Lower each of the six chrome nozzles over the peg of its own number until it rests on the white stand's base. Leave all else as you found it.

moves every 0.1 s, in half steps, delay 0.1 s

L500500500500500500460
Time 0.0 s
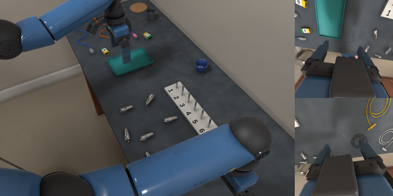C550 R540653306500600500545500411094e467586275 L471644425500600500545500411094e407590377

L501500490500500500460
L505500474500500500460
L509502451496500507500
L513502427491500520460
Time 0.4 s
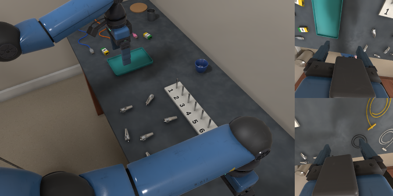C550 R540653306500600500545500411094e467586275 L472645419498600499545500411073e407591375

L517502411484498531460
L515506403477498542470
L514506407476498545500
L513504417478498544500
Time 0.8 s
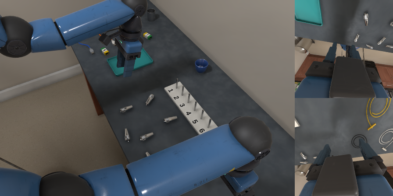C550 R540653306500600500545500411094e467586275 L475646398469594484546500411030e421583374

L509502434481498534500
R498498499 L504500452486498523500
L500502467492500514500
L502504478496500509500
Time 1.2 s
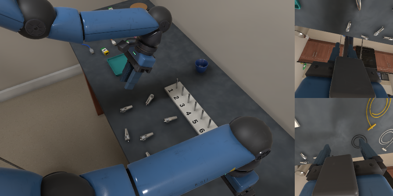C550 R540653306500600500545500411094e467586275 L477647386450583474547500412028e435572375

L501502488
L501500496
hold
hold
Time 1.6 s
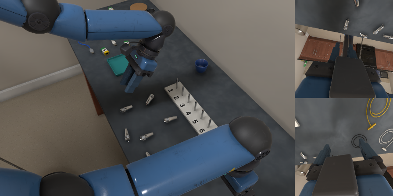C550 R540653306500600500545500411094e467586275 L477647385449582473547500412028e437570375

hold
R500498500 L498502499
Re498510499 L500508500e504504501
Re498520499 L500516500e504514501
Re498528499 L500522500e502524501
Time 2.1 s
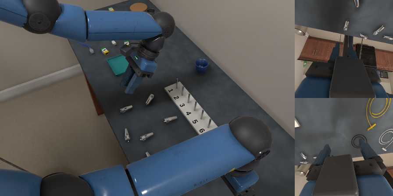C550 R540653306500600500545500411094e467588275 L477649385449582473547500412028e437572375

R500498500e498532499 L500528500e500530500
Re498536499 L500534500e500536500
Re500538500 L500536500e500538500
Re502538501 L500536500e500538500
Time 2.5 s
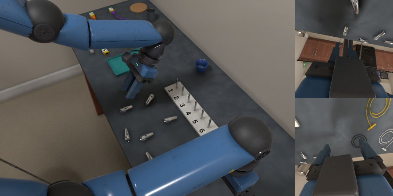C550 R540653306500600500545500411094e466595274 L477657385449582473547500412028e437579375

Re502536501 L500534500e500536500
Re502532501 L500530500e500534500
R498500499e502528501 L498526499e500528500
Re502522501 L498522499e502522501
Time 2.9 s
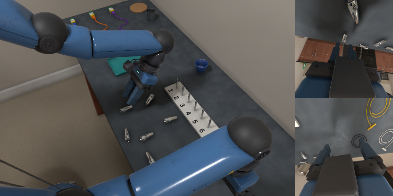C550 R540653306500600500545500411094e467603275 L477664385449582473547500412028e437587375

R500502500 L500514500e502514501
L500506500500500500500e502506501
hold
hold
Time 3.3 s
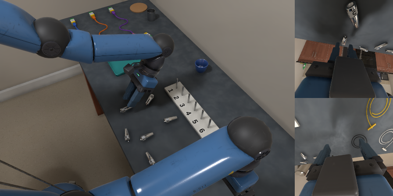C550 R540653306500600500545500411094e467604275 L477666385449582473547500412028e437589375

L493510496
L487522493
L486528492
L486524492
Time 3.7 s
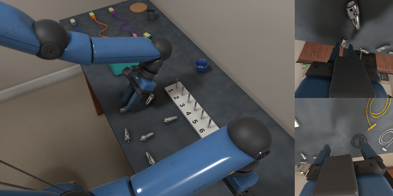C550 R540653306500600500545500411094e467604275 L475671384449582473547500412028e436590375

L487518493
L493510496
hold
hold
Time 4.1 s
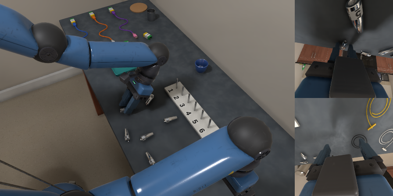C550 R540653306500600500545500411094e467604275 L473672383449582473547500412028e434591374

L505490503
L511480505
L516474508
L516474508
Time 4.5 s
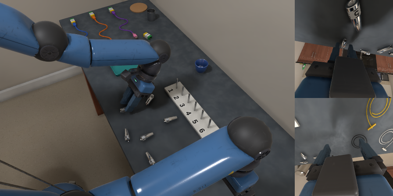C550 R540654306500600500545500411094e467604275 L476669384449582473547500412028e436590375

L511480507
L505488503
L502494501
L502498501
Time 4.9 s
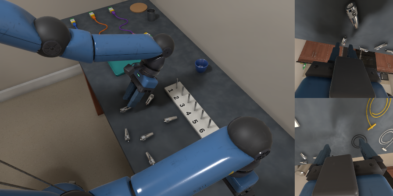C550 R540654306500600500545500411094e467604275 L477666385449582473547500412028e437588375

hold
hold
hold
L491510496
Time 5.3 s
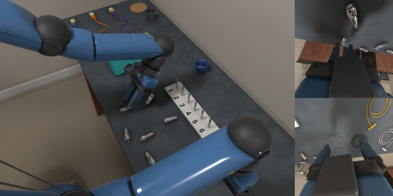C550 R540654306500600500545500411094e467604275 L478666385449582473547500412028e438587375

L484522492498502499500
R498498499 L482526491
L486524492500500500500
L489518493
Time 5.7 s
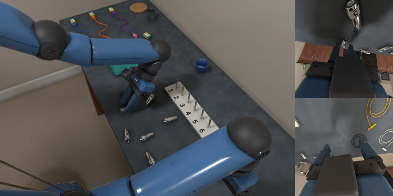C550 R540653306500600500545500411094e467604275 L474671384449582473546500411028e435590374

L495510497
L498504499
hold
hold
L500498500500500500472
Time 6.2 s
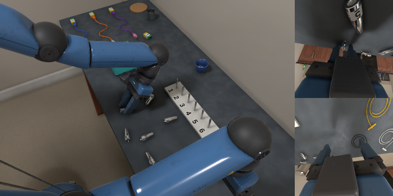C550 R540653306500600500545500411094e467604275 L473673383449582473546500411028e435591374

hold
hold
hold
hold
hold
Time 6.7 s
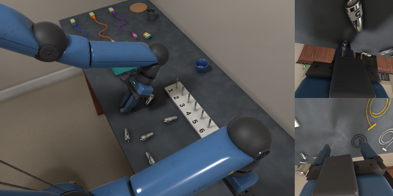C550 R540653306500600500545500411094e467604275 L473673383449582473546500411014e435591374

L500498500501500498500
L502498501503500495500
L508494502507500489500
L516488502509500480500
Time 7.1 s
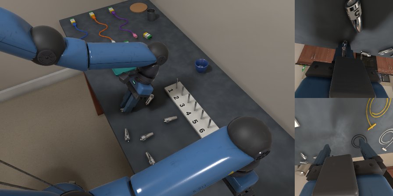C550 R540653306500600500545500411094e467604275 L474672384453585475546500411014e431595372

L534480503516500469500
L557472504524500457500
L573466507526500447500
L583464507527502443500
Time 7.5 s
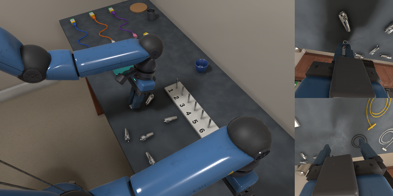C550 R540653306500600500545500411094e467604275 L486666385483598491546500411014e420605366

L591464507529502444500
L593466508529500444500
L593468508530500442500
L594470506530500442500
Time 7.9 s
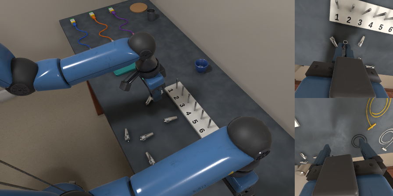C550 R540653306500600500545500411094e467604275 L507658386526596513545500411014e414609361

L589474507530500442500
L583478507530500442500
L569484504526502447500
L551490503522502456500
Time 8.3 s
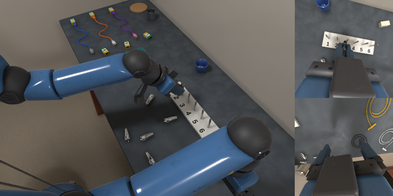C550 R540653306500600500545500411094e467604275 L526653388565569533545500411014e409612357

L531498502517500467500
L514504502512500476500
L506506500508500486500
hold
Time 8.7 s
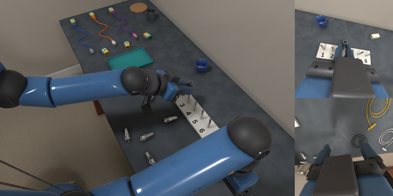C550 R540653306500600500545500411094e467604275 L529653388574555538545500411014e407613356

L500502500501500498500
hold
hold
hold
L500504500
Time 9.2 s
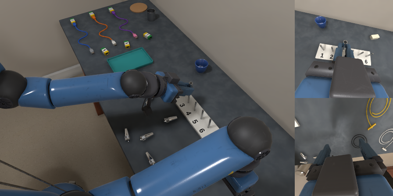C550 R540653306500600500545500411094e467604275 L529654388575555538545500411014e407613356

L500508500
L500510500
L498512499
L498514499
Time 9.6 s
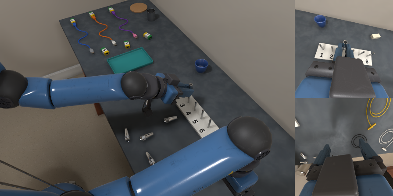C550 R540653306500600500545500411094e467604275 L530656388575555538545500411014e407613356

L498518499
L500526500
L500532500
L500532500
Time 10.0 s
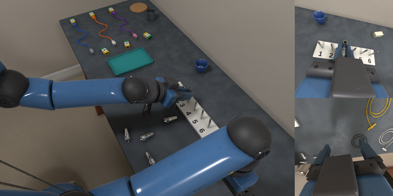C550 R540653306500600500545500411094e467604275 L529662388575555538545500411014e408612356

L500528500
L500522500
L499516498
L498512499
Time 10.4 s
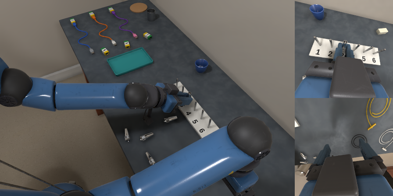C550 R540653306500600500545500411094e467604275 L529668388575555538545500411014e410611356

L500506500
L500502500
hold
hold
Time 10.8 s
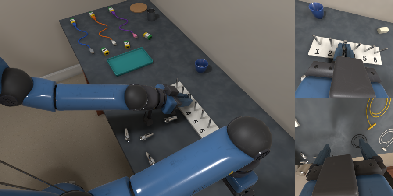C550 R540653306500600500545500411094e467604275 L530668388575554538545500411014e410611356

L498502499499500502514
hold
hold
hold
hold
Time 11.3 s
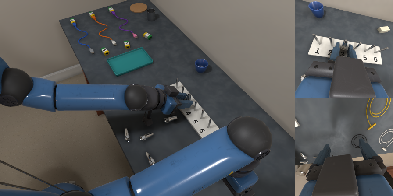C550 R540653306500600500545500411094e467605275 L529669388574555538545500411028e410611356

hold
L498496499498498501500
L495494497491496504500
L485492494479490509500
L470490488467482516500
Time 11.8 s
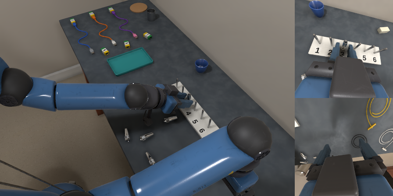C550 R540653306500600500545500411094e467604275 L528667387571561536549494413028e409612356

L456488480457476522500
L443488473452472525500
L436490467448470526500
L430492465445470527500
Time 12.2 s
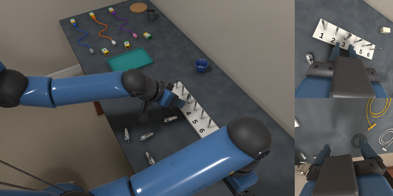C550 R540653306500600500545500411094e467604275 L516665381552582522568476431028e406613357

L428494467447470528500
L429496465447470528500
L429496465445470527500
L427496464445470527500
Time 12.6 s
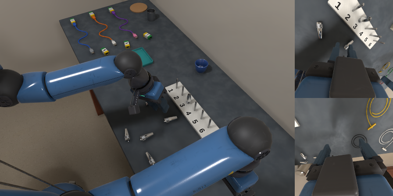C550 R540653306500600500545500411094e467604275 L500664373532595495586469460028e403614359

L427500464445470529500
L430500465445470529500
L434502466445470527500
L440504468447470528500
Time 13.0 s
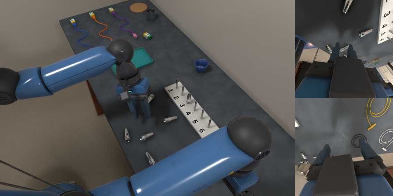C550 R540653306500600500545500411094e467604275 L486663366519592465596476489028e399615361

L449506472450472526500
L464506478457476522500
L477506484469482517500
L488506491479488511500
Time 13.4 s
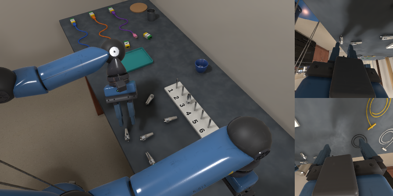C550 R540653306500600500545500411094e467604275 L476665360513576436599495515028e397615363

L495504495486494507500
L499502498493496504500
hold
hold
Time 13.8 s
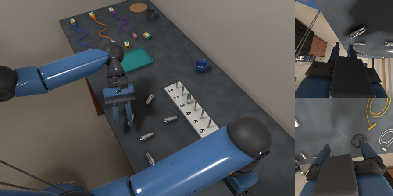C550 R540653306500600500545500411094e467604275 L476665360513572432598500519028e397615364

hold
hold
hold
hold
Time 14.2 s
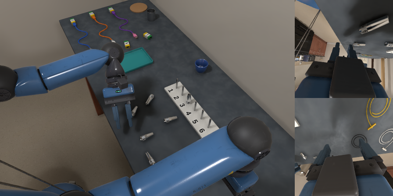C550 R540653306500600500545500411094e467604275 L476665360513572432598500519028e397615364

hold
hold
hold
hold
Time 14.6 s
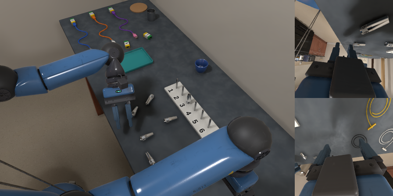C550 R540653306500600500545500411094e467604275 L476665360513572432598500519028e397615364

L502490509500508500500
L507482522502516501500
L513484547502520501500
L518490565504526499500
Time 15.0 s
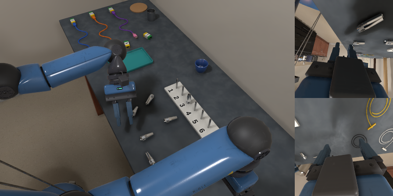C550 R540653306500600500545500411094e467604275 L477663365506573431600500509028e403613368

L522496576504530499500
L523502578504530501500
L517506562504526501500
L510510540504520499500
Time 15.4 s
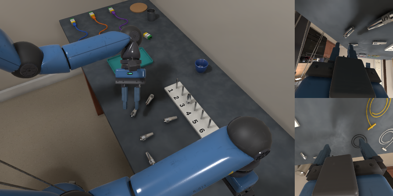C550 R540653306500600500545500411094e467605275 L482663380493574433599500489028e420601380

L503510519504514499500
L502508509502510501500
L499506502
L501504498502502499500
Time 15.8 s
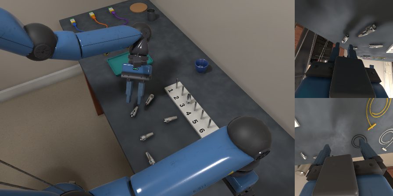C550 R540653306500600500545500411094e467605275 L482665384486575435598500479028e426596383

hold
L500500500500500500500
hold
hold
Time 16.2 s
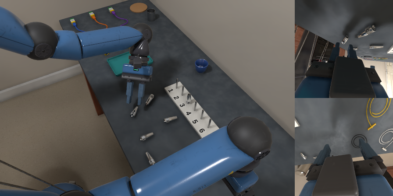C550 R540653306500600500545500411094e467604275 L482666384486575436598500478028e425596383

L502490501502504499500
L501480502506510500500
L503486503509516498500
L506498502512522495500
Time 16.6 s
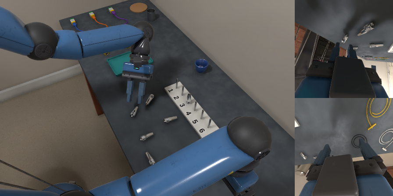C550 R540653306500600500545500411094e467604275 L483663384483578439596500473028e426596382

L503510497511518497500
L500516494507512498500
L499512496
L499504498
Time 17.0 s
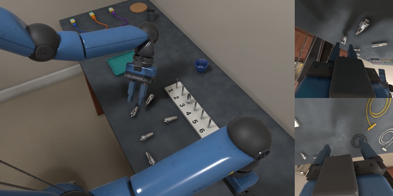C550 R540653306500600500545500411094e467604275 L483665383478582447592500462028e428595380

hold
L500500500
hold
hold
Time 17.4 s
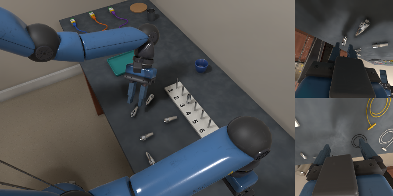C550 R540653306500600500545500411094e467604275 L483666383478582447593500462028e428595380

L496512491
L492524483502502501500
L492526481
L494522484500500500500
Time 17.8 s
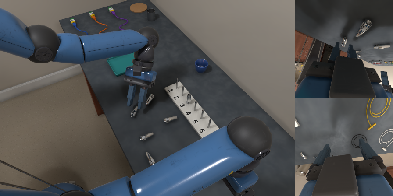C550 R540653306500600500545500411094e467604275 L482669381478582447592500461028e427596378

L494516490
L497510495
L499504498
hold
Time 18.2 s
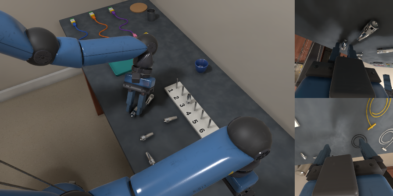C550 R540653306500600500545500411094e467604275 L481673379478582447592500461028e427597377

hold
L500500500500500500472
hold
hold
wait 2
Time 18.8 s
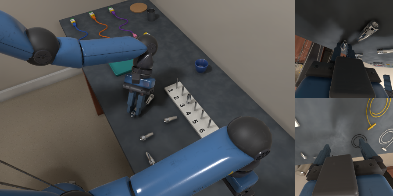C550 R540653306500600500545500411094e467604275 L482673379478582447592500461015e427597378

hold
L500498500502500499500
L502494501506502493500
L513490499514508485500
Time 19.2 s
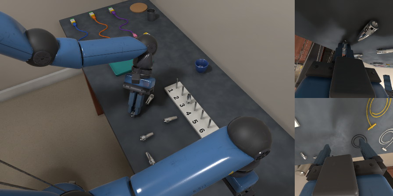C550 R540653306500600500545500411094e467604275 L482672379480585451592498460014e425599376

L528482495524512477500
L551474488535516470500
L571468481541518463500
L585466477544520458500
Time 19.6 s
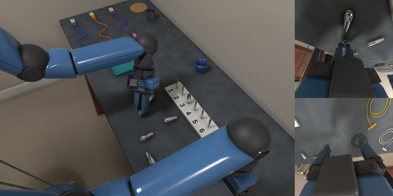C550 R540653306500600500545500411094e467604275 L495666376499597478584489447014e420605367

L592468472544522458500
L596468471544520458500
L599468470544520458500
L597470469544520458500
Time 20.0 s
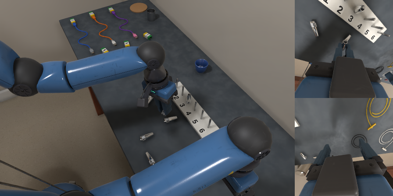C550 R540653306500600500545500411094e467604275 L514660371525597506571485432014e420606357

L596472471545522456500
L592476472545522456500
L588480473545520456500
L573486475541518461500
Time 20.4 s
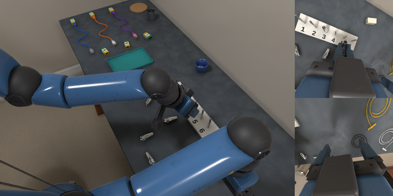C550 R540653306500600500545500411094e467604275 L537654363560573531553492416014e421605350

L553492481535516468500
L532498488525514474500
L514504495517510484500
L504506499508504492500
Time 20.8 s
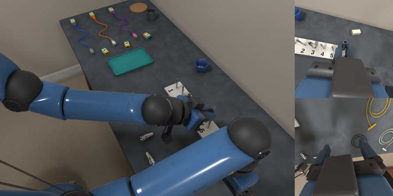C550 R540653306500600500545500411094e467605275 L543654361574556537545500411014e421605347

L502502501503502495500
hold
hold
hold
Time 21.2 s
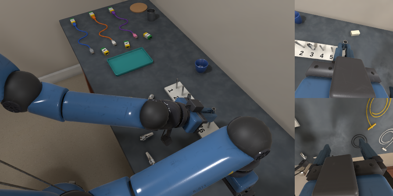C550 R540653306500600500545500411094e467604275 L543654361575555537544500410014e421605347

L499504502503500497500
L500508500503500495500
L501510498
L500512500501500498500
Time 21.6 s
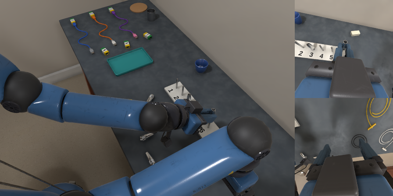C550 R540653306500600500545500411094e467604275 L543655361576552538544500410014e421605347

L500514500
L500520500
L498526499
L498532499
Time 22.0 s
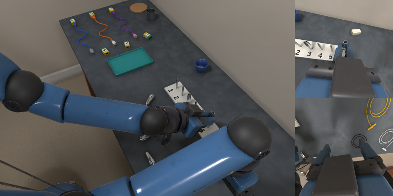C550 R540653306500600500545500411094e467604275 L543660361577552538544500410014e423604347

L500532500
L500528500
L498524499
L500516500
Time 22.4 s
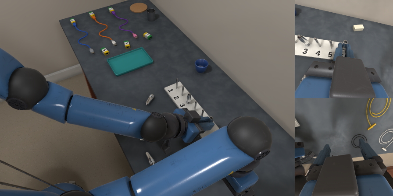C550 R540653306500600500545500411094e467605275 L543667361577552538544500410014e426602346

L500510500
L498506499
L500502500
hold
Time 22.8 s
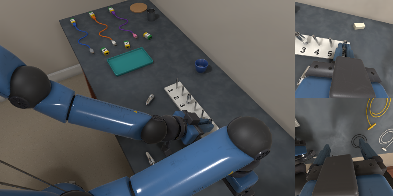C550 R540653306500600500545500411094e467604275 L543668361577552538544500410014e428601346

hold
L500502500500500500514
hold
hold
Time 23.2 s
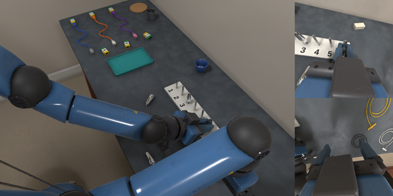C550 R540653306500600500545500411094e467604275 L543668361577551538544500410014e428601346

hold
hold
L500498500
hold
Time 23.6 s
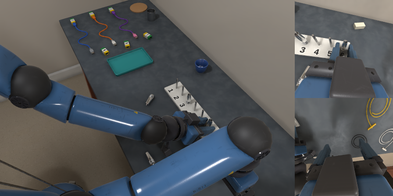C550 R540653306500600500545500411094e467605275 L543669361577552538544500410028e428601346

L496496499495496503500
L494494498489492503500
L487492495482488506500
L477492492470482511500
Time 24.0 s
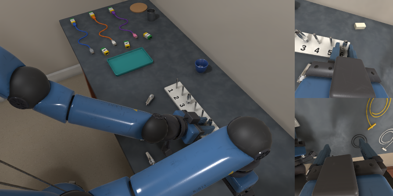C550 R540653306500600500545500411094e467604275 L542667361573557538549494413028e426602346

L462490486457474514500
L448488478446468517500
L437490471441466520500
L433492470439464521500
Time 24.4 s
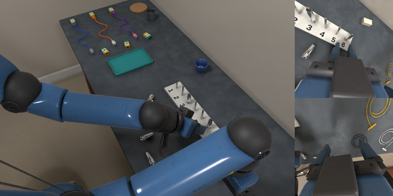C550 R540653306500600500545500411094e467604275 L531665356557578526569471434028e419607348

L431494470436462523500
L429494471436462523500
L429496469437462521500
L429498469437460521500
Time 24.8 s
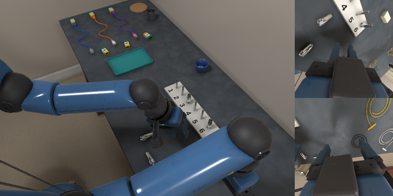C550 R540653306500600500545500411094e467604275 L515664349540592497588461474028e412611351

L431500470438462523500
L433500470438462523500
L437502471436460523500
L445506473437462521500
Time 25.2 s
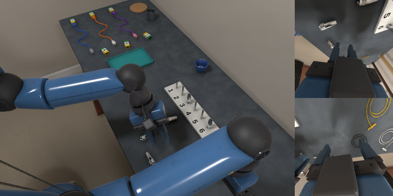C550 R540653306500600500545500411094e467604275 L501663342531588463595474518028e403614355

L458508479445468519500
L473508485457474516500
L486506490468482510500
L493506494480488507500
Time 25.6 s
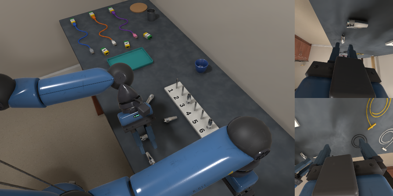C550 R540653306500600500545500411094e467604275 L494665338531575441591496542028e398616357

L497504495489492503500
L499502498496496501500
hold
hold
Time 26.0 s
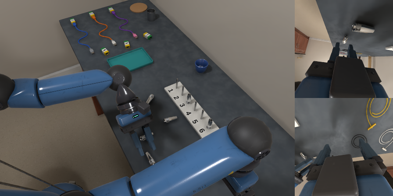C550 R540653306500600500545500411094e467604275 L494666337532572438589500546028e397616357

L504512493500498500500
L508524484500494500500
L509526482
L508522484
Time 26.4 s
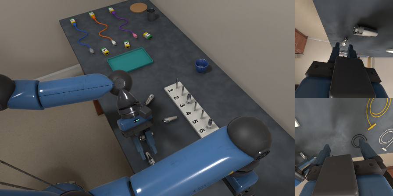C550 R540653306500600500545500411094e467604275 L495670334533572439588500548028e398616356

L505516489
L502510494
hold
hold
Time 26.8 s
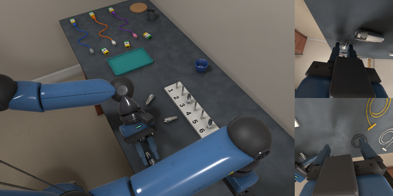C550 R540653306500600500545500411094e467604275 L496672333534572439588500548028e399615356

L500500500
hold
L500500500500500500472
hold
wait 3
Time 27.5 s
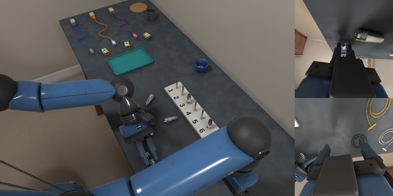C550 R540653306500600500545500411094e467604275 L496672333534572439588500548015e399615356

hold
L500498500502502501500
L501494504509506498500
L504490509518514494500
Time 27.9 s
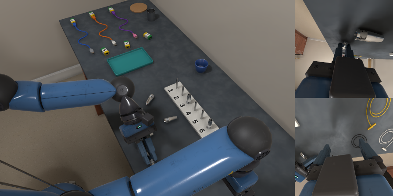C550 R540653306500600500545500411094e467604275 L496672334533574441589498546014e399615356

L513484522532524490500
L526476536545532487500
L539472549554538483500
L546470560558544482500
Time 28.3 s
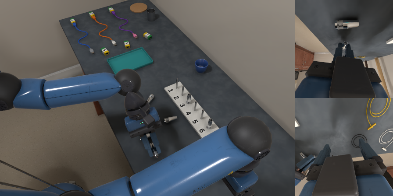C550 R540653306500600500545500411094e467604275 L502667341529587460595477520014e405613355

L553468567558544482500
L556470570561544481500
L559472569561544481500
L559472569561542481500
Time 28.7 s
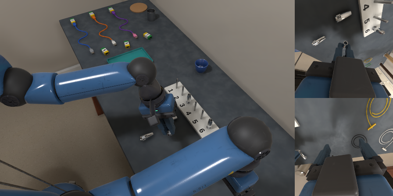C550 R540653306500600500545500411094e467605275 L516660358535593495588465468014e415609355

L559472569561544481500
L559476567561544481500
L556480562561544479500
L551484557559544480500
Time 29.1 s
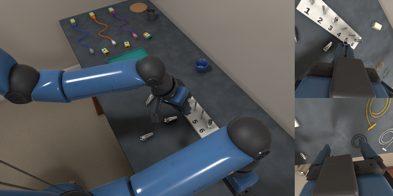C550 R540653306500600500545500411094e467605275 L527656371549585520568476431014e419607355

L538490543550538482500
L527496530541530484500
L514502516530522489500
L504504507520514493500
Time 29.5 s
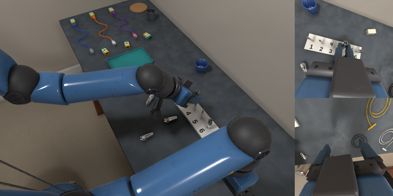C550 R540653306500600500545500411094e467604275 L534654379564570531548496412014e417608355

L501506502512508495500
L500502500505504497500
hold
hold
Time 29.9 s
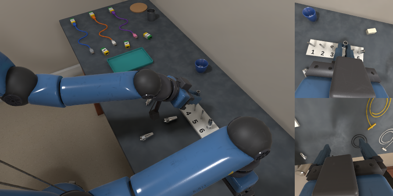C550 R540653306500600500545500411094e467604275 L534655379567567533544500410014e416609354

hold
L498502499
L498504499
L498508499
L500510500
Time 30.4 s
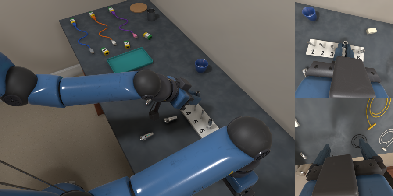C550 R540653306500600500545500411094e467604275 L534656379566567533544500410014e415609354

L501514498
L501518498
L500526500
L498532499
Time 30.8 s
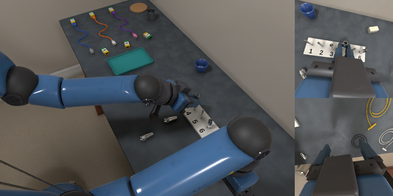C550 R540653306500600500545500411094e467604275 L534662379566567533544500410014e416608354

L498532499
L500528500
L500522500
L498518499
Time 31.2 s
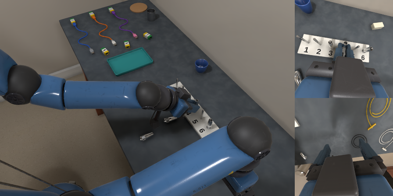C550 R540653306500600500545500411094e467604275 L534667379566567533544500410014e418607355

L498510499
L500506500
L500502500
hold
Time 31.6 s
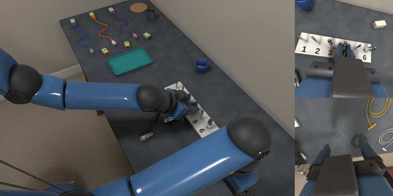C550 R540653306500600500545500411094e467604275 L534669379567567533544500410014e418607355

hold
L500502500500500500514
hold
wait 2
L500498500
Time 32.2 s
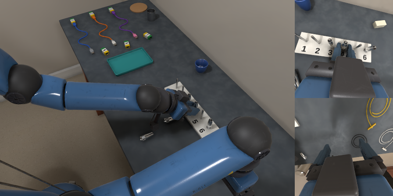C550 R540653306500600500545500411094e467605275 L534669379567567533544500410028e418607355

hold
hold
L497494497500506500500
L493488496502514501500
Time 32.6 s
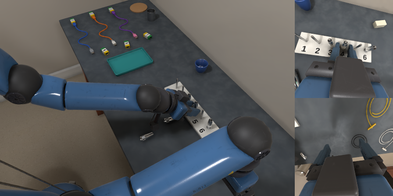C550 R540653306500600500545500411094e467604275 L534668379568567531541500409028e417608355

L485484494503524503500
L482480491505532503500
L478480488507538504500
L475480485509544504500
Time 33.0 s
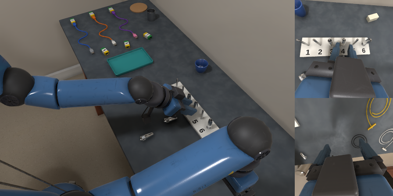C550 R540653306500600500545500411094e467604275 L529664376572568516516506402028e410611356

L475480485509550504500
L473482483509552504500
L472486482511558505500
L470486480511562505500
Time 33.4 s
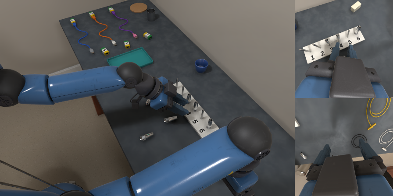C550 R540653306500600500545500411094e467604275 L524661373571570494480512403028e404614359

L468488479513566505500
L466490479513570505500
L464494478513572507500
L464496478514574508500
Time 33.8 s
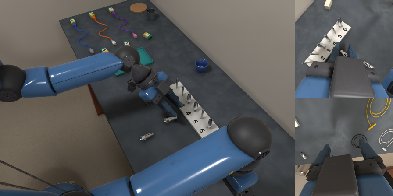C550 R540653306500600500545500411094e467604275 L515658367555575464429520433028e406612363

L466498479514574508500
L466500481514572508500
L466502481514572508500
L466502481514574510500
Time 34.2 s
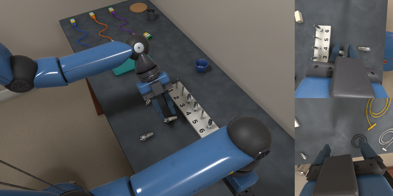C550 R540653306500600500545500411094e467605275 L508658363525583450403520484028e415607366

L467504483514572510500
L467506483514572508500
L470510482514572508500
L471512484514572508500
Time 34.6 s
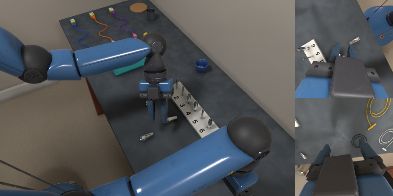C550 R540653306500600500545500411094e467605275 L501660359496588452407514533028e427600366

L471514486513572507500
L472516487513570505500
L478516488513560505500
L484516492511550505500
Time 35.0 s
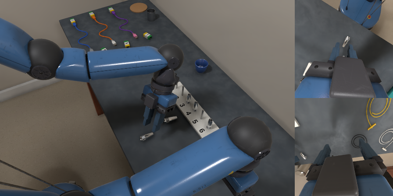C550 R540653306500600500545500411094e467605275 L495664356471591470436504576028e435594362

L491514496507536504500
L494510498504522501500
L496506499502512501500
L498504499502506501500
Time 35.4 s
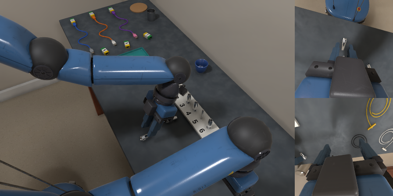C550 R540653306500600500545500411094e467605275 L494666356464591481453500588028e438591359

hold
hold
L496510499500502500500
L492522498
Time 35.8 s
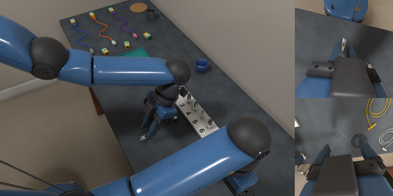C550 R540653306500600500545500411094e467604275 L494667356464591481454500589028e439591359

L491526496500502500500
L491524496
L493516496
L495510497
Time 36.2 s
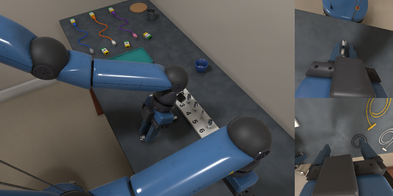C550 R540653306500600500545500411094e467604275 L492673355463591482455500589028e439591358

hold
hold
hold
L503490503
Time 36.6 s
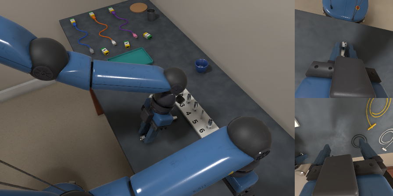C550 R540653306500600500545500411094e467604275 L492673355463591482455500589028e439591358

L507480504
L511474505
L511472505
L507480504
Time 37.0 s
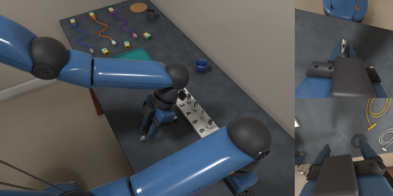C550 R540653306500600500545500411094e467604275 L494667356464591482455500589028e439590359

L501490502
L501494502
hold
L500498500
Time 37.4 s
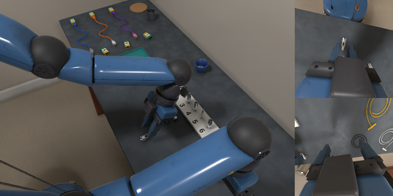C550 R540653306500600500545500411094e467604275 L494666356463591482455500589028e440590359

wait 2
L495512497
L491524494
L491526494
L491522496
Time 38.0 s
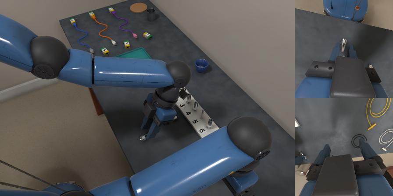C550 R540653306500600500545500411094e467604275 L493670355463591482455500589028e440590358

L493516496
L497510497
hold
L498500499
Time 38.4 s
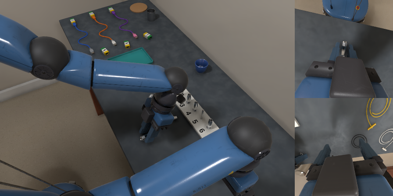C550 R540653306500600500545500411094e467604275 L492673355463591482455500589028e439590358

hold
hold
L500500500500500500472
hold
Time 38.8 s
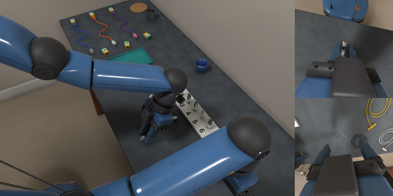C550 R540653306500600500545500411094e467604275 L492673355463591482455500589028e439590358

hold
hold
hold
hold
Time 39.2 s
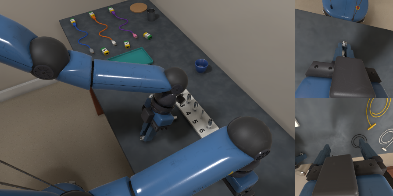C550 R540653306500600500545500411094e467604275 L492673355463591482455500589014e439590358

L501498502501500498500
L507488512501498496500
L514478524504498493500
L523474537511498482500
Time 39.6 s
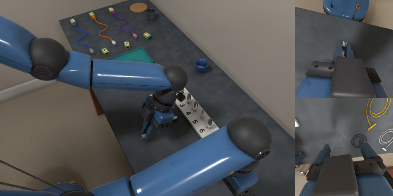C550 R540653306500600500545500411094e467604275 L494671357467593483454500589014e438592359

L527474546518498472500
L532472558527496460500
L537470565533494451500
L538470568535494445500
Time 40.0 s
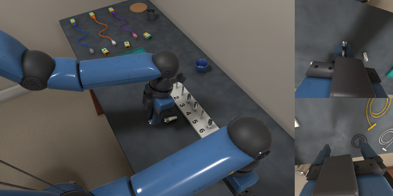C550 R540653306500600500545500411094e467604275 L502664372501600504450497587014e424603359

L539472566535494443500
L539474566537494444500
L539476566537494444500
L539476566535494443500
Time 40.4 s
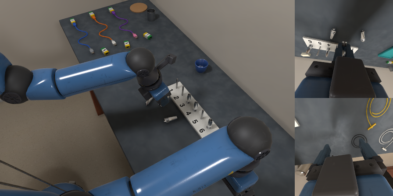C550 R540653306500600500545500411094e467604275 L509659385536589528445496584014e409612357

L537476565535494443500
L536476567537494444500
L535480565537494446500
L530486551529496454500
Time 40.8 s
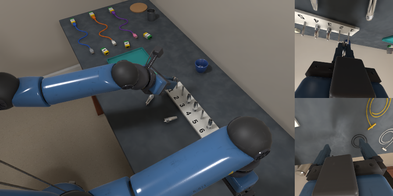C550 R540653306500600500545500411094e467604275 L517653400565556551440498580014e400615356

L524492535521498468500
L516496525513498481500
L510500517507500489500
L506504510503500495500
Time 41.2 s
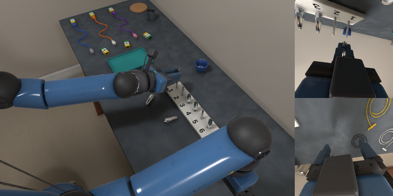C550 R540653306500600500545500411094e467604275 L522653406573538557438500579014e401615357

L503506505501500498500
hold
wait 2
L499502498
L497506497
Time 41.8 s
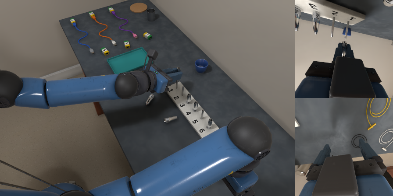C550 R540653306500600500545500411094e467604275 L522653407573538557438500579014e402614358

L496510499
L498512499
L500514500
L500520500
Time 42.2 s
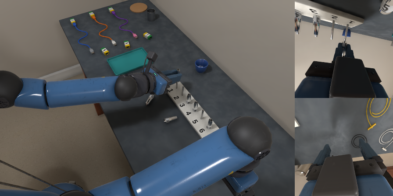C550 R540653306500600500545500411094e467604275 L521656406573538557438500579014e402614358

L500526500
L500532500
L500532500
L500530500
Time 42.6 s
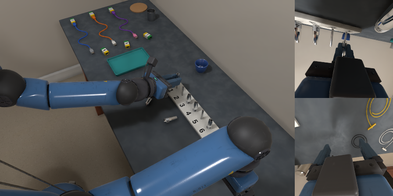C550 R540653306500600500545500411094e467604275 L521662406573537557438500579014e405613358

L500524500
L498516499
L498510499
L500506500
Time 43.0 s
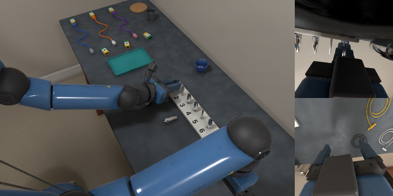C550 R540653306500600500545500411094e467604275 L521667406573538557438500579014e407613358

L500502500
hold
hold
L500502500500500500514
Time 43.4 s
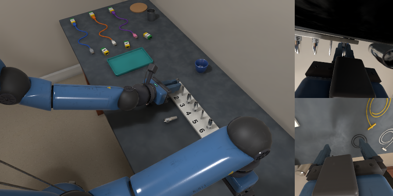C550 R540653306500600500545500411094e467604275 L521667406573537557438500579014e407612358

hold
hold
hold
hold
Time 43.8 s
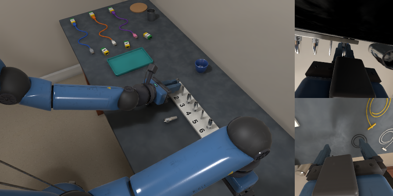C550 R540653306500600500545500411094e467605275 L521668406573537557438500579028e407612359

L500498500
R500498500501500498500 L499496498
R502498501504500491500 L493488494
R502498501506500483500 L488478489499500502500
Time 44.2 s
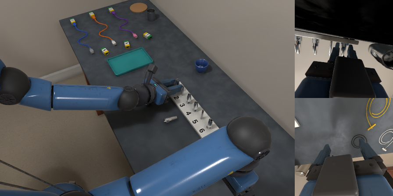C550 R540653306504600502545500411094e466605274 L521666406573538557438500579028e406613358

R506496502511500474500 L484468481497500503500
R509496504515500467500 L482462475496502507500
R508498502512500470500 L485462471492502516500
R504500501509500480500 L488462468486504523500
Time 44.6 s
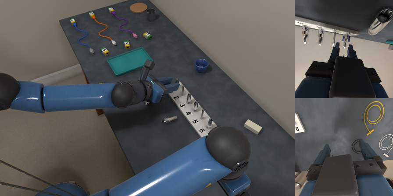C550 R542653307526596511545498411094e456611270 L517658400570547554439499580028e399615356

R502502501504500491500 L491464463481506532500
L494466459476508543500
L498466458473510549500
L498468458470510550500
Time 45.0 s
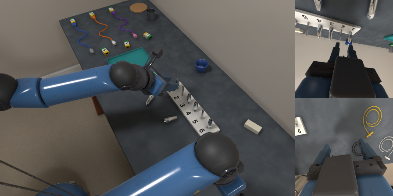C550 R542653307528595512545498411094e453612269 L516650391553576538446495584028e404614356

L498470460468508552500
L497472462469508554500
L499474463469510556500
L501476463469508554500
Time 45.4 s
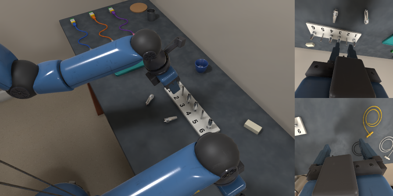C550 R542653307528595512545498411094e453612269 L515645382524596517454496589028e424603360

L503476466470508552500
L502478468473508549500
L501482473477506540500
L499488479482504528500
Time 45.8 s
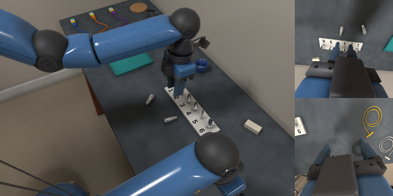C550 R542653307528595512545498411094e453612269 L516641375486599495461499592028e444584364

L500494485489502518500
L501498490496502509500
L500500494
hold
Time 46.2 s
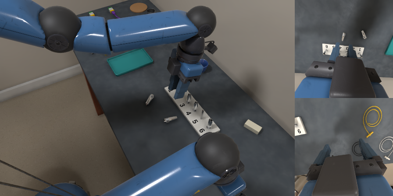C550 R542653307528595512545498411094e453612269 L516641373479598492462500592028e449576364

L500500500500500500500
hold
hold
R499498502
L500502500
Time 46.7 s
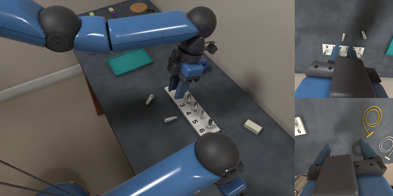C550 R542653307528595512545498411094e453612269 L516641373479597492462500592028e450576364

R500498500e500510500 L500508500e502508501
Re502518501 L500514500e500518500
R500498500e504522501 L500522500e500524500
R500496500e504524501 L500526500e500526500
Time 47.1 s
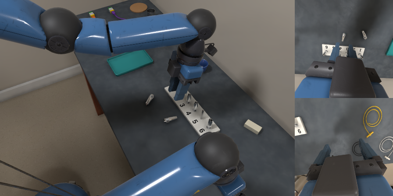C550 R542653307528595512545498411094e454615269 L516644373479597492462500592028e450579364

Re506530502 L500530500e500532500
Re507534504 L498534499e500536500
R500498500500500500500e509534504 L498538499e500538500
R500498500e509534504 L500538500e500538500
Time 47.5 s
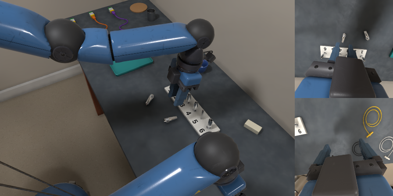C550 R542653307528595512545498411094e456622270 L516651373479597492462500592028e450587364

Re511534505 L500538500e502538501
Re513534505 L500538500e502538501
R500500500e513534505 L500536500e500540500
Re511530505 L500532500e499536502
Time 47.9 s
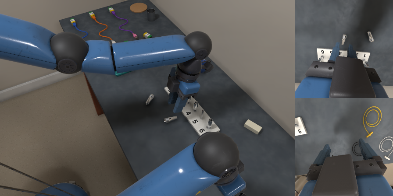C550 R542653307528595512545498411094e458630271 L516660373479597492462500592028e450595364

R500500500e511524505 L498528499e500530500
Re507520504 L498524499e500524500
Re506516502 L500518500e500518500
L500510500e502510501
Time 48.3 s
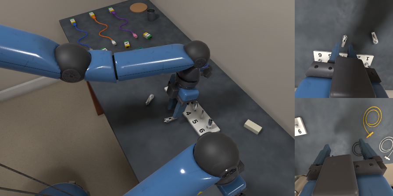C550 R542653307528595512545498411094e460634272 L516666373479597492462500592028e450601364

R500500500 L500504500e500504500
hold
hold
L498512499
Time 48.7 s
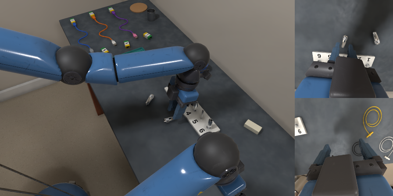C550 R542653307528595512545498411094e461635272 L516667373479598492462500592028e450602364

L496524499
L496526499
L496524499
L497516497
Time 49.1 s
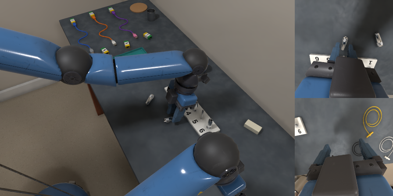C550 R542653307528595512545498411094e461635272 L515673372479597492462500592028e450602364

L497508497
L498504499
hold
hold
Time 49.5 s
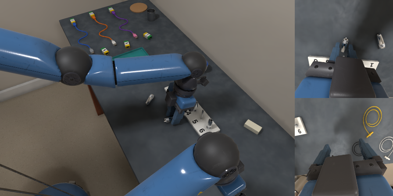C550 R542653307528595512545498411094e461635272 L515674372479597492462500592028e449602364

L500500500
hold
L500500500500500500472
hold
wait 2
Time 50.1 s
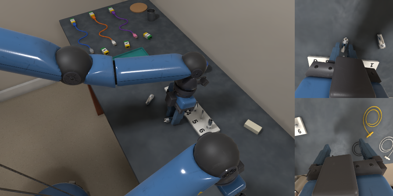C550 R542653307528595512545498411094e461635272 L515674372479597492462500592027e450602364

hold
hold
L500496500
L503488505501500498500
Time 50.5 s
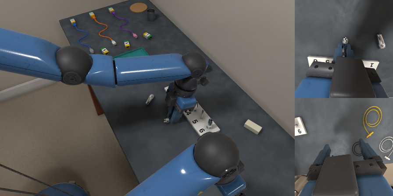C550 R542653307528595512545498411094e461635272 L515674372479597492462500592014e449602364

L506480510502500494500
L508476517506498485500
L509474521511498474500
L509472523515500465500
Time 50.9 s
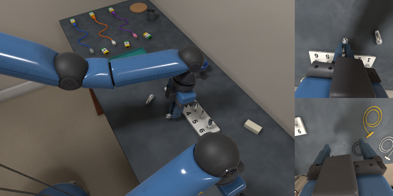C550 R542653307528595512545498411094e461635272 L517669376491600496461500592014e443611364

L510472525519498459500
L513472528523498452500
L516470533527498443500
L516468533528498439500
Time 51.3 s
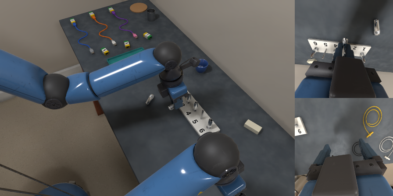C550 R542653307528595512545498411094e461635272 L520662382528595513460499592014e427627361

L514468533528498439500
L516470533529498437500
L516472533529496437500
L514472533528496439500
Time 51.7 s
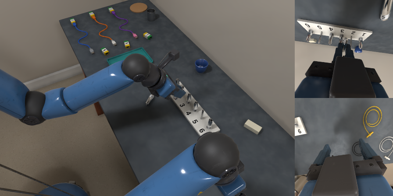C550 R542653307528595512545498411094e461635272 L523655390566568532457499590014e409638358

L514474533528498439500
L511478530525500444500
L509484523520500456500
L508490517514498469500
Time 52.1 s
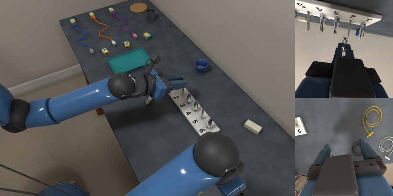C550 R542653307528595512545498411094e461635272 L526651396586530542456500590014e397642356

L505496512509500480500
L502500507505500489500
L501504502
hold
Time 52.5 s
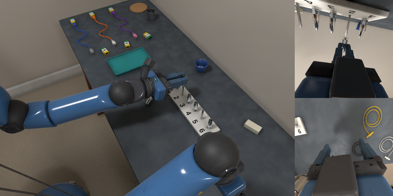C550 R542653307528595512545498411094e461635272 L527650398588519544455500589014e397642356

hold
L500500500
L500502500
L500504500499502498500
L500508500
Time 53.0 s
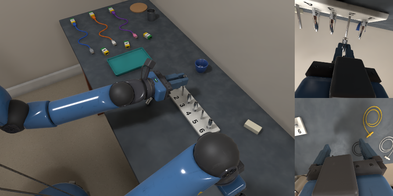C550 R542653307528595512545498411094e461635272 L527651398588519543456501590014e397642356

L500512500500500500500
L500514500
L500520500
L500526500
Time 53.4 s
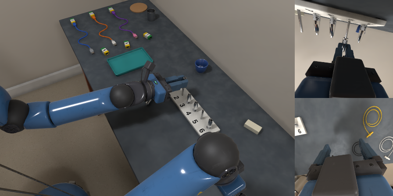C550 R542653307528595512545498411094e461635272 L527655398588519543456501590014e397642356

L500532500
L500532500
L500530500
L500524500
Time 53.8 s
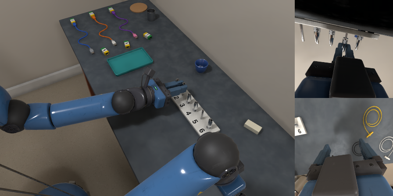C550 R542653307528595512545498411094e461635272 L526662398588519543456501590014e397642356

L502518501
L502512501
L500506500
hold
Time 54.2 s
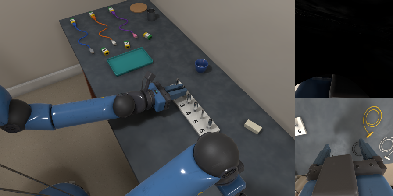C550 R542653307528595512545498411094e461635272 L527664398588519543456501590014e397642357

hold
L500502500499500502514
hold
hold
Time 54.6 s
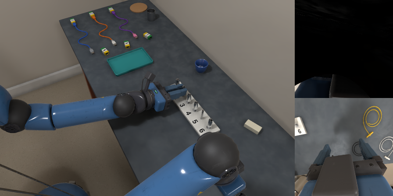C550 R542653307528595512545498411094e461635272 L527665398588519543456501590021e397642357

hold
hold
hold
L496496501498496499500
L490492497495492503500
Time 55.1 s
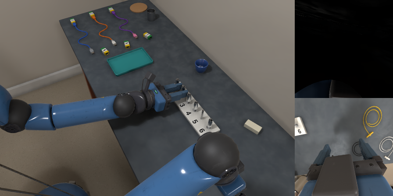C550 R542653307528595512545498411094e461635272 L526664398588520544455501589028e397642356

L479490493491488510500
L462486488485480517500
L444488485480472520500
L430492484477466523500
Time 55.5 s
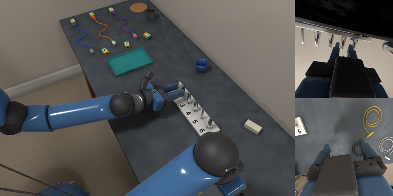C550 R542653307528595512545498411094e461635272 L520662396580532552444504583028e393643354

L420498483475462526500
L416504482472460530500
L423508486474460530500
L438510490477464525500
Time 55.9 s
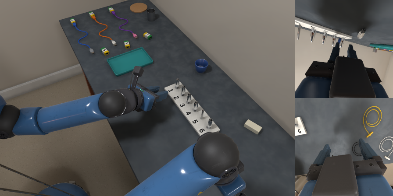C550 R542653307528595512545498411094e461635272 L502662392554557562423505563028e393643352

L458512495480472520500
L477512502486480515500
L491510504493486511500
L498506501497492505500
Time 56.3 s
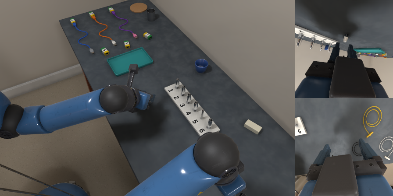C550 R542653307528595512545498411094e461635272 L494665391532571562411500546028e397642352

hold
hold
hold
L502512507
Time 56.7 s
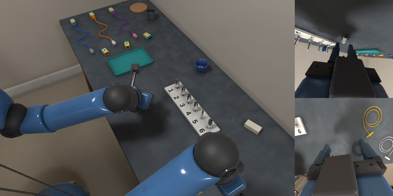C550 R542653307528595512545498411094e461635272 L494666391531572562411500545028e398642352

L507524514
L508526517
L506522516
L503516511
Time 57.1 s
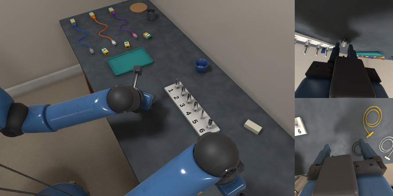C550 R542653307528595512545498411094e461635272 L496671395531572562411500545028e399642353

L502508507
L501504502
hold
hold
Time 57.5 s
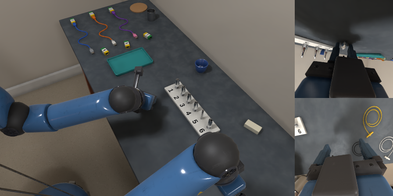C550 R542653307528595512545498411094e461635272 L496672396531572562411500545028e399642353

L500498500500500500472
hold
hold
hold
hold
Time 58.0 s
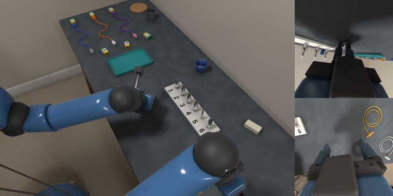C550 R542653307528595512545498411094e461635272 L496672396531572562411500545014e399642353

hold
L500500500498498499500
L501496498493492494500
L503492495485482486500
L512484487475468475500
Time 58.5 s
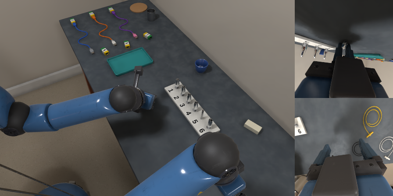C550 R542653307528595512545498411094e461635272 L496672395531573561409505541014e400641354

L522478481467458467500
L536474474463450461500
L545472470457444458500
L550472467455442457500
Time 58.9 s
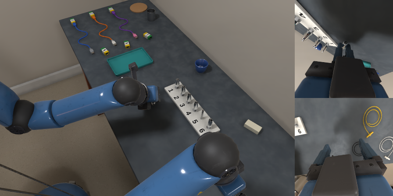C550 R542653307528595512545498411094e461635272 L503667390532580551407536502014e408639354

L554472468455444457500
L556472467456444455500
L558472468456442455500
L558472468454442455500
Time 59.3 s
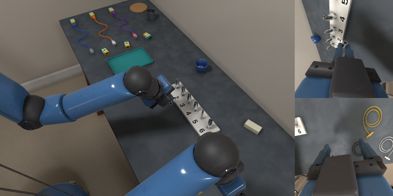C550 R542653307528595512545498411094e461635272 L515661383540583539434555449014e416635355

L558474468454442455500
L556478467456442455500
L556480469456442455500
L551482472456442454500
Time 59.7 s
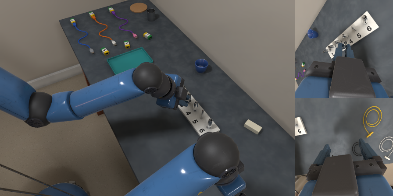C550 R542653307528595512545498411094e461635272 L528656376552579531485545412014e421632354

L546486475458444456500
L536492480463452461500
L524496486469460467500
L512502493477472477500
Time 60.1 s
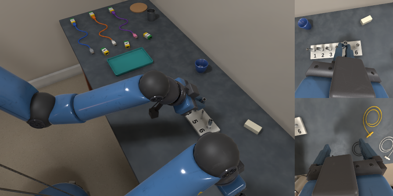C550 R542653307528595512545498411094e461635272 L538653371564570532532513406014e422631352

L505504497485482486500
L500502500492490492500
L501500498497496495500
hold
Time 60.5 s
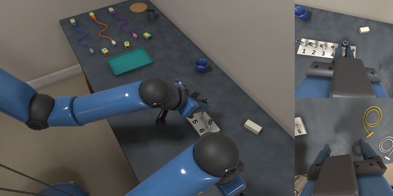C550 R542653307528595512545498411094e461635272 L539654370567567533544500410014e421631351

hold
hold
L498504499
L497508497498498499500
L497510497
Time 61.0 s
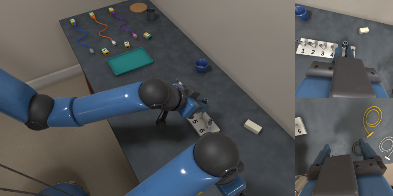C550 R542653307528595512545498411094e461635272 L539655370567567533545500410014e421632351

L500510500
L500514500
L500518500
L498526499
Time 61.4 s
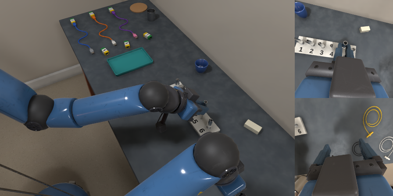C550 R542653307528595512545498411094e461635272 L539658370567567533545499411014e421632351

L498532499
L500532500
L500530500
L498524499
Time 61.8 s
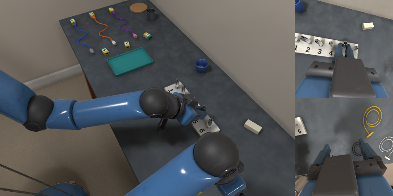C550 R542653307528595512545498411094e461635272 L539666370567567533545499411014e420632351

L498516499
L500510500
L500506500
hold
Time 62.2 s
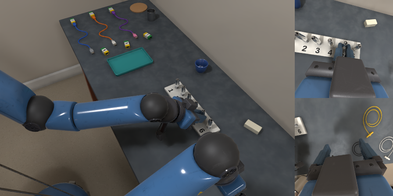C550 R542653307528595512545498411094e461635272 L539668370567567533545499411014e420633351

hold
L498500499500500500514
hold
L500500500
hold
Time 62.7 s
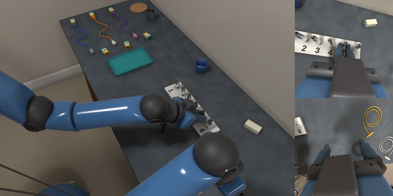C550 R542653307528595512545498411094e461635272 L538668370567567533545499411014e419633351

hold
hold
L494492498
L484480492
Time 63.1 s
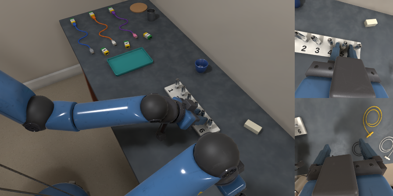C550 R542653307528595512545498411094e461635272 L538668370567567533545499411028e419633351

L471466484
L456448478
L443436473
L434428468
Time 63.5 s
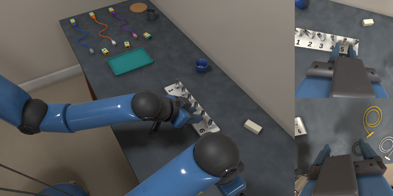C550 R542653307528595512545498411094e461635272 L530659366567567533545499411028e412637350

L436430469
L444438471
L456450478
L471466486
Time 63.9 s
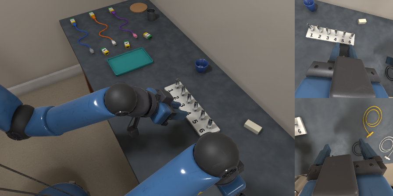C550 R542653307528595512545498411094e461635272 L517645359567567533545499411028e405639348

L484480492
hold
hold
hold
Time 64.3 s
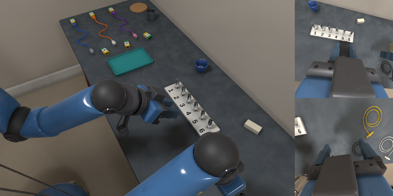C550 R542653307528595512545498411094e461635272 L514641358567567533545499411028e405640347

hold
hold
hold
hold
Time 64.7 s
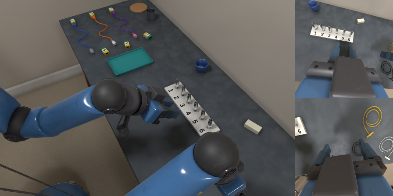C550 R542653307528595512545498411094e461635272 L514641358567567533545499411028e405640347

hold
hold
hold
hold
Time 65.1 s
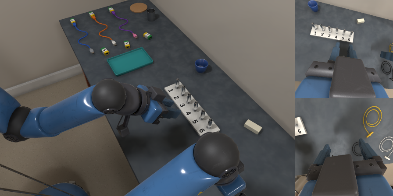C550 R542653307528595512545498411094e461635272 L514641358567567533545499411028e405640347

done
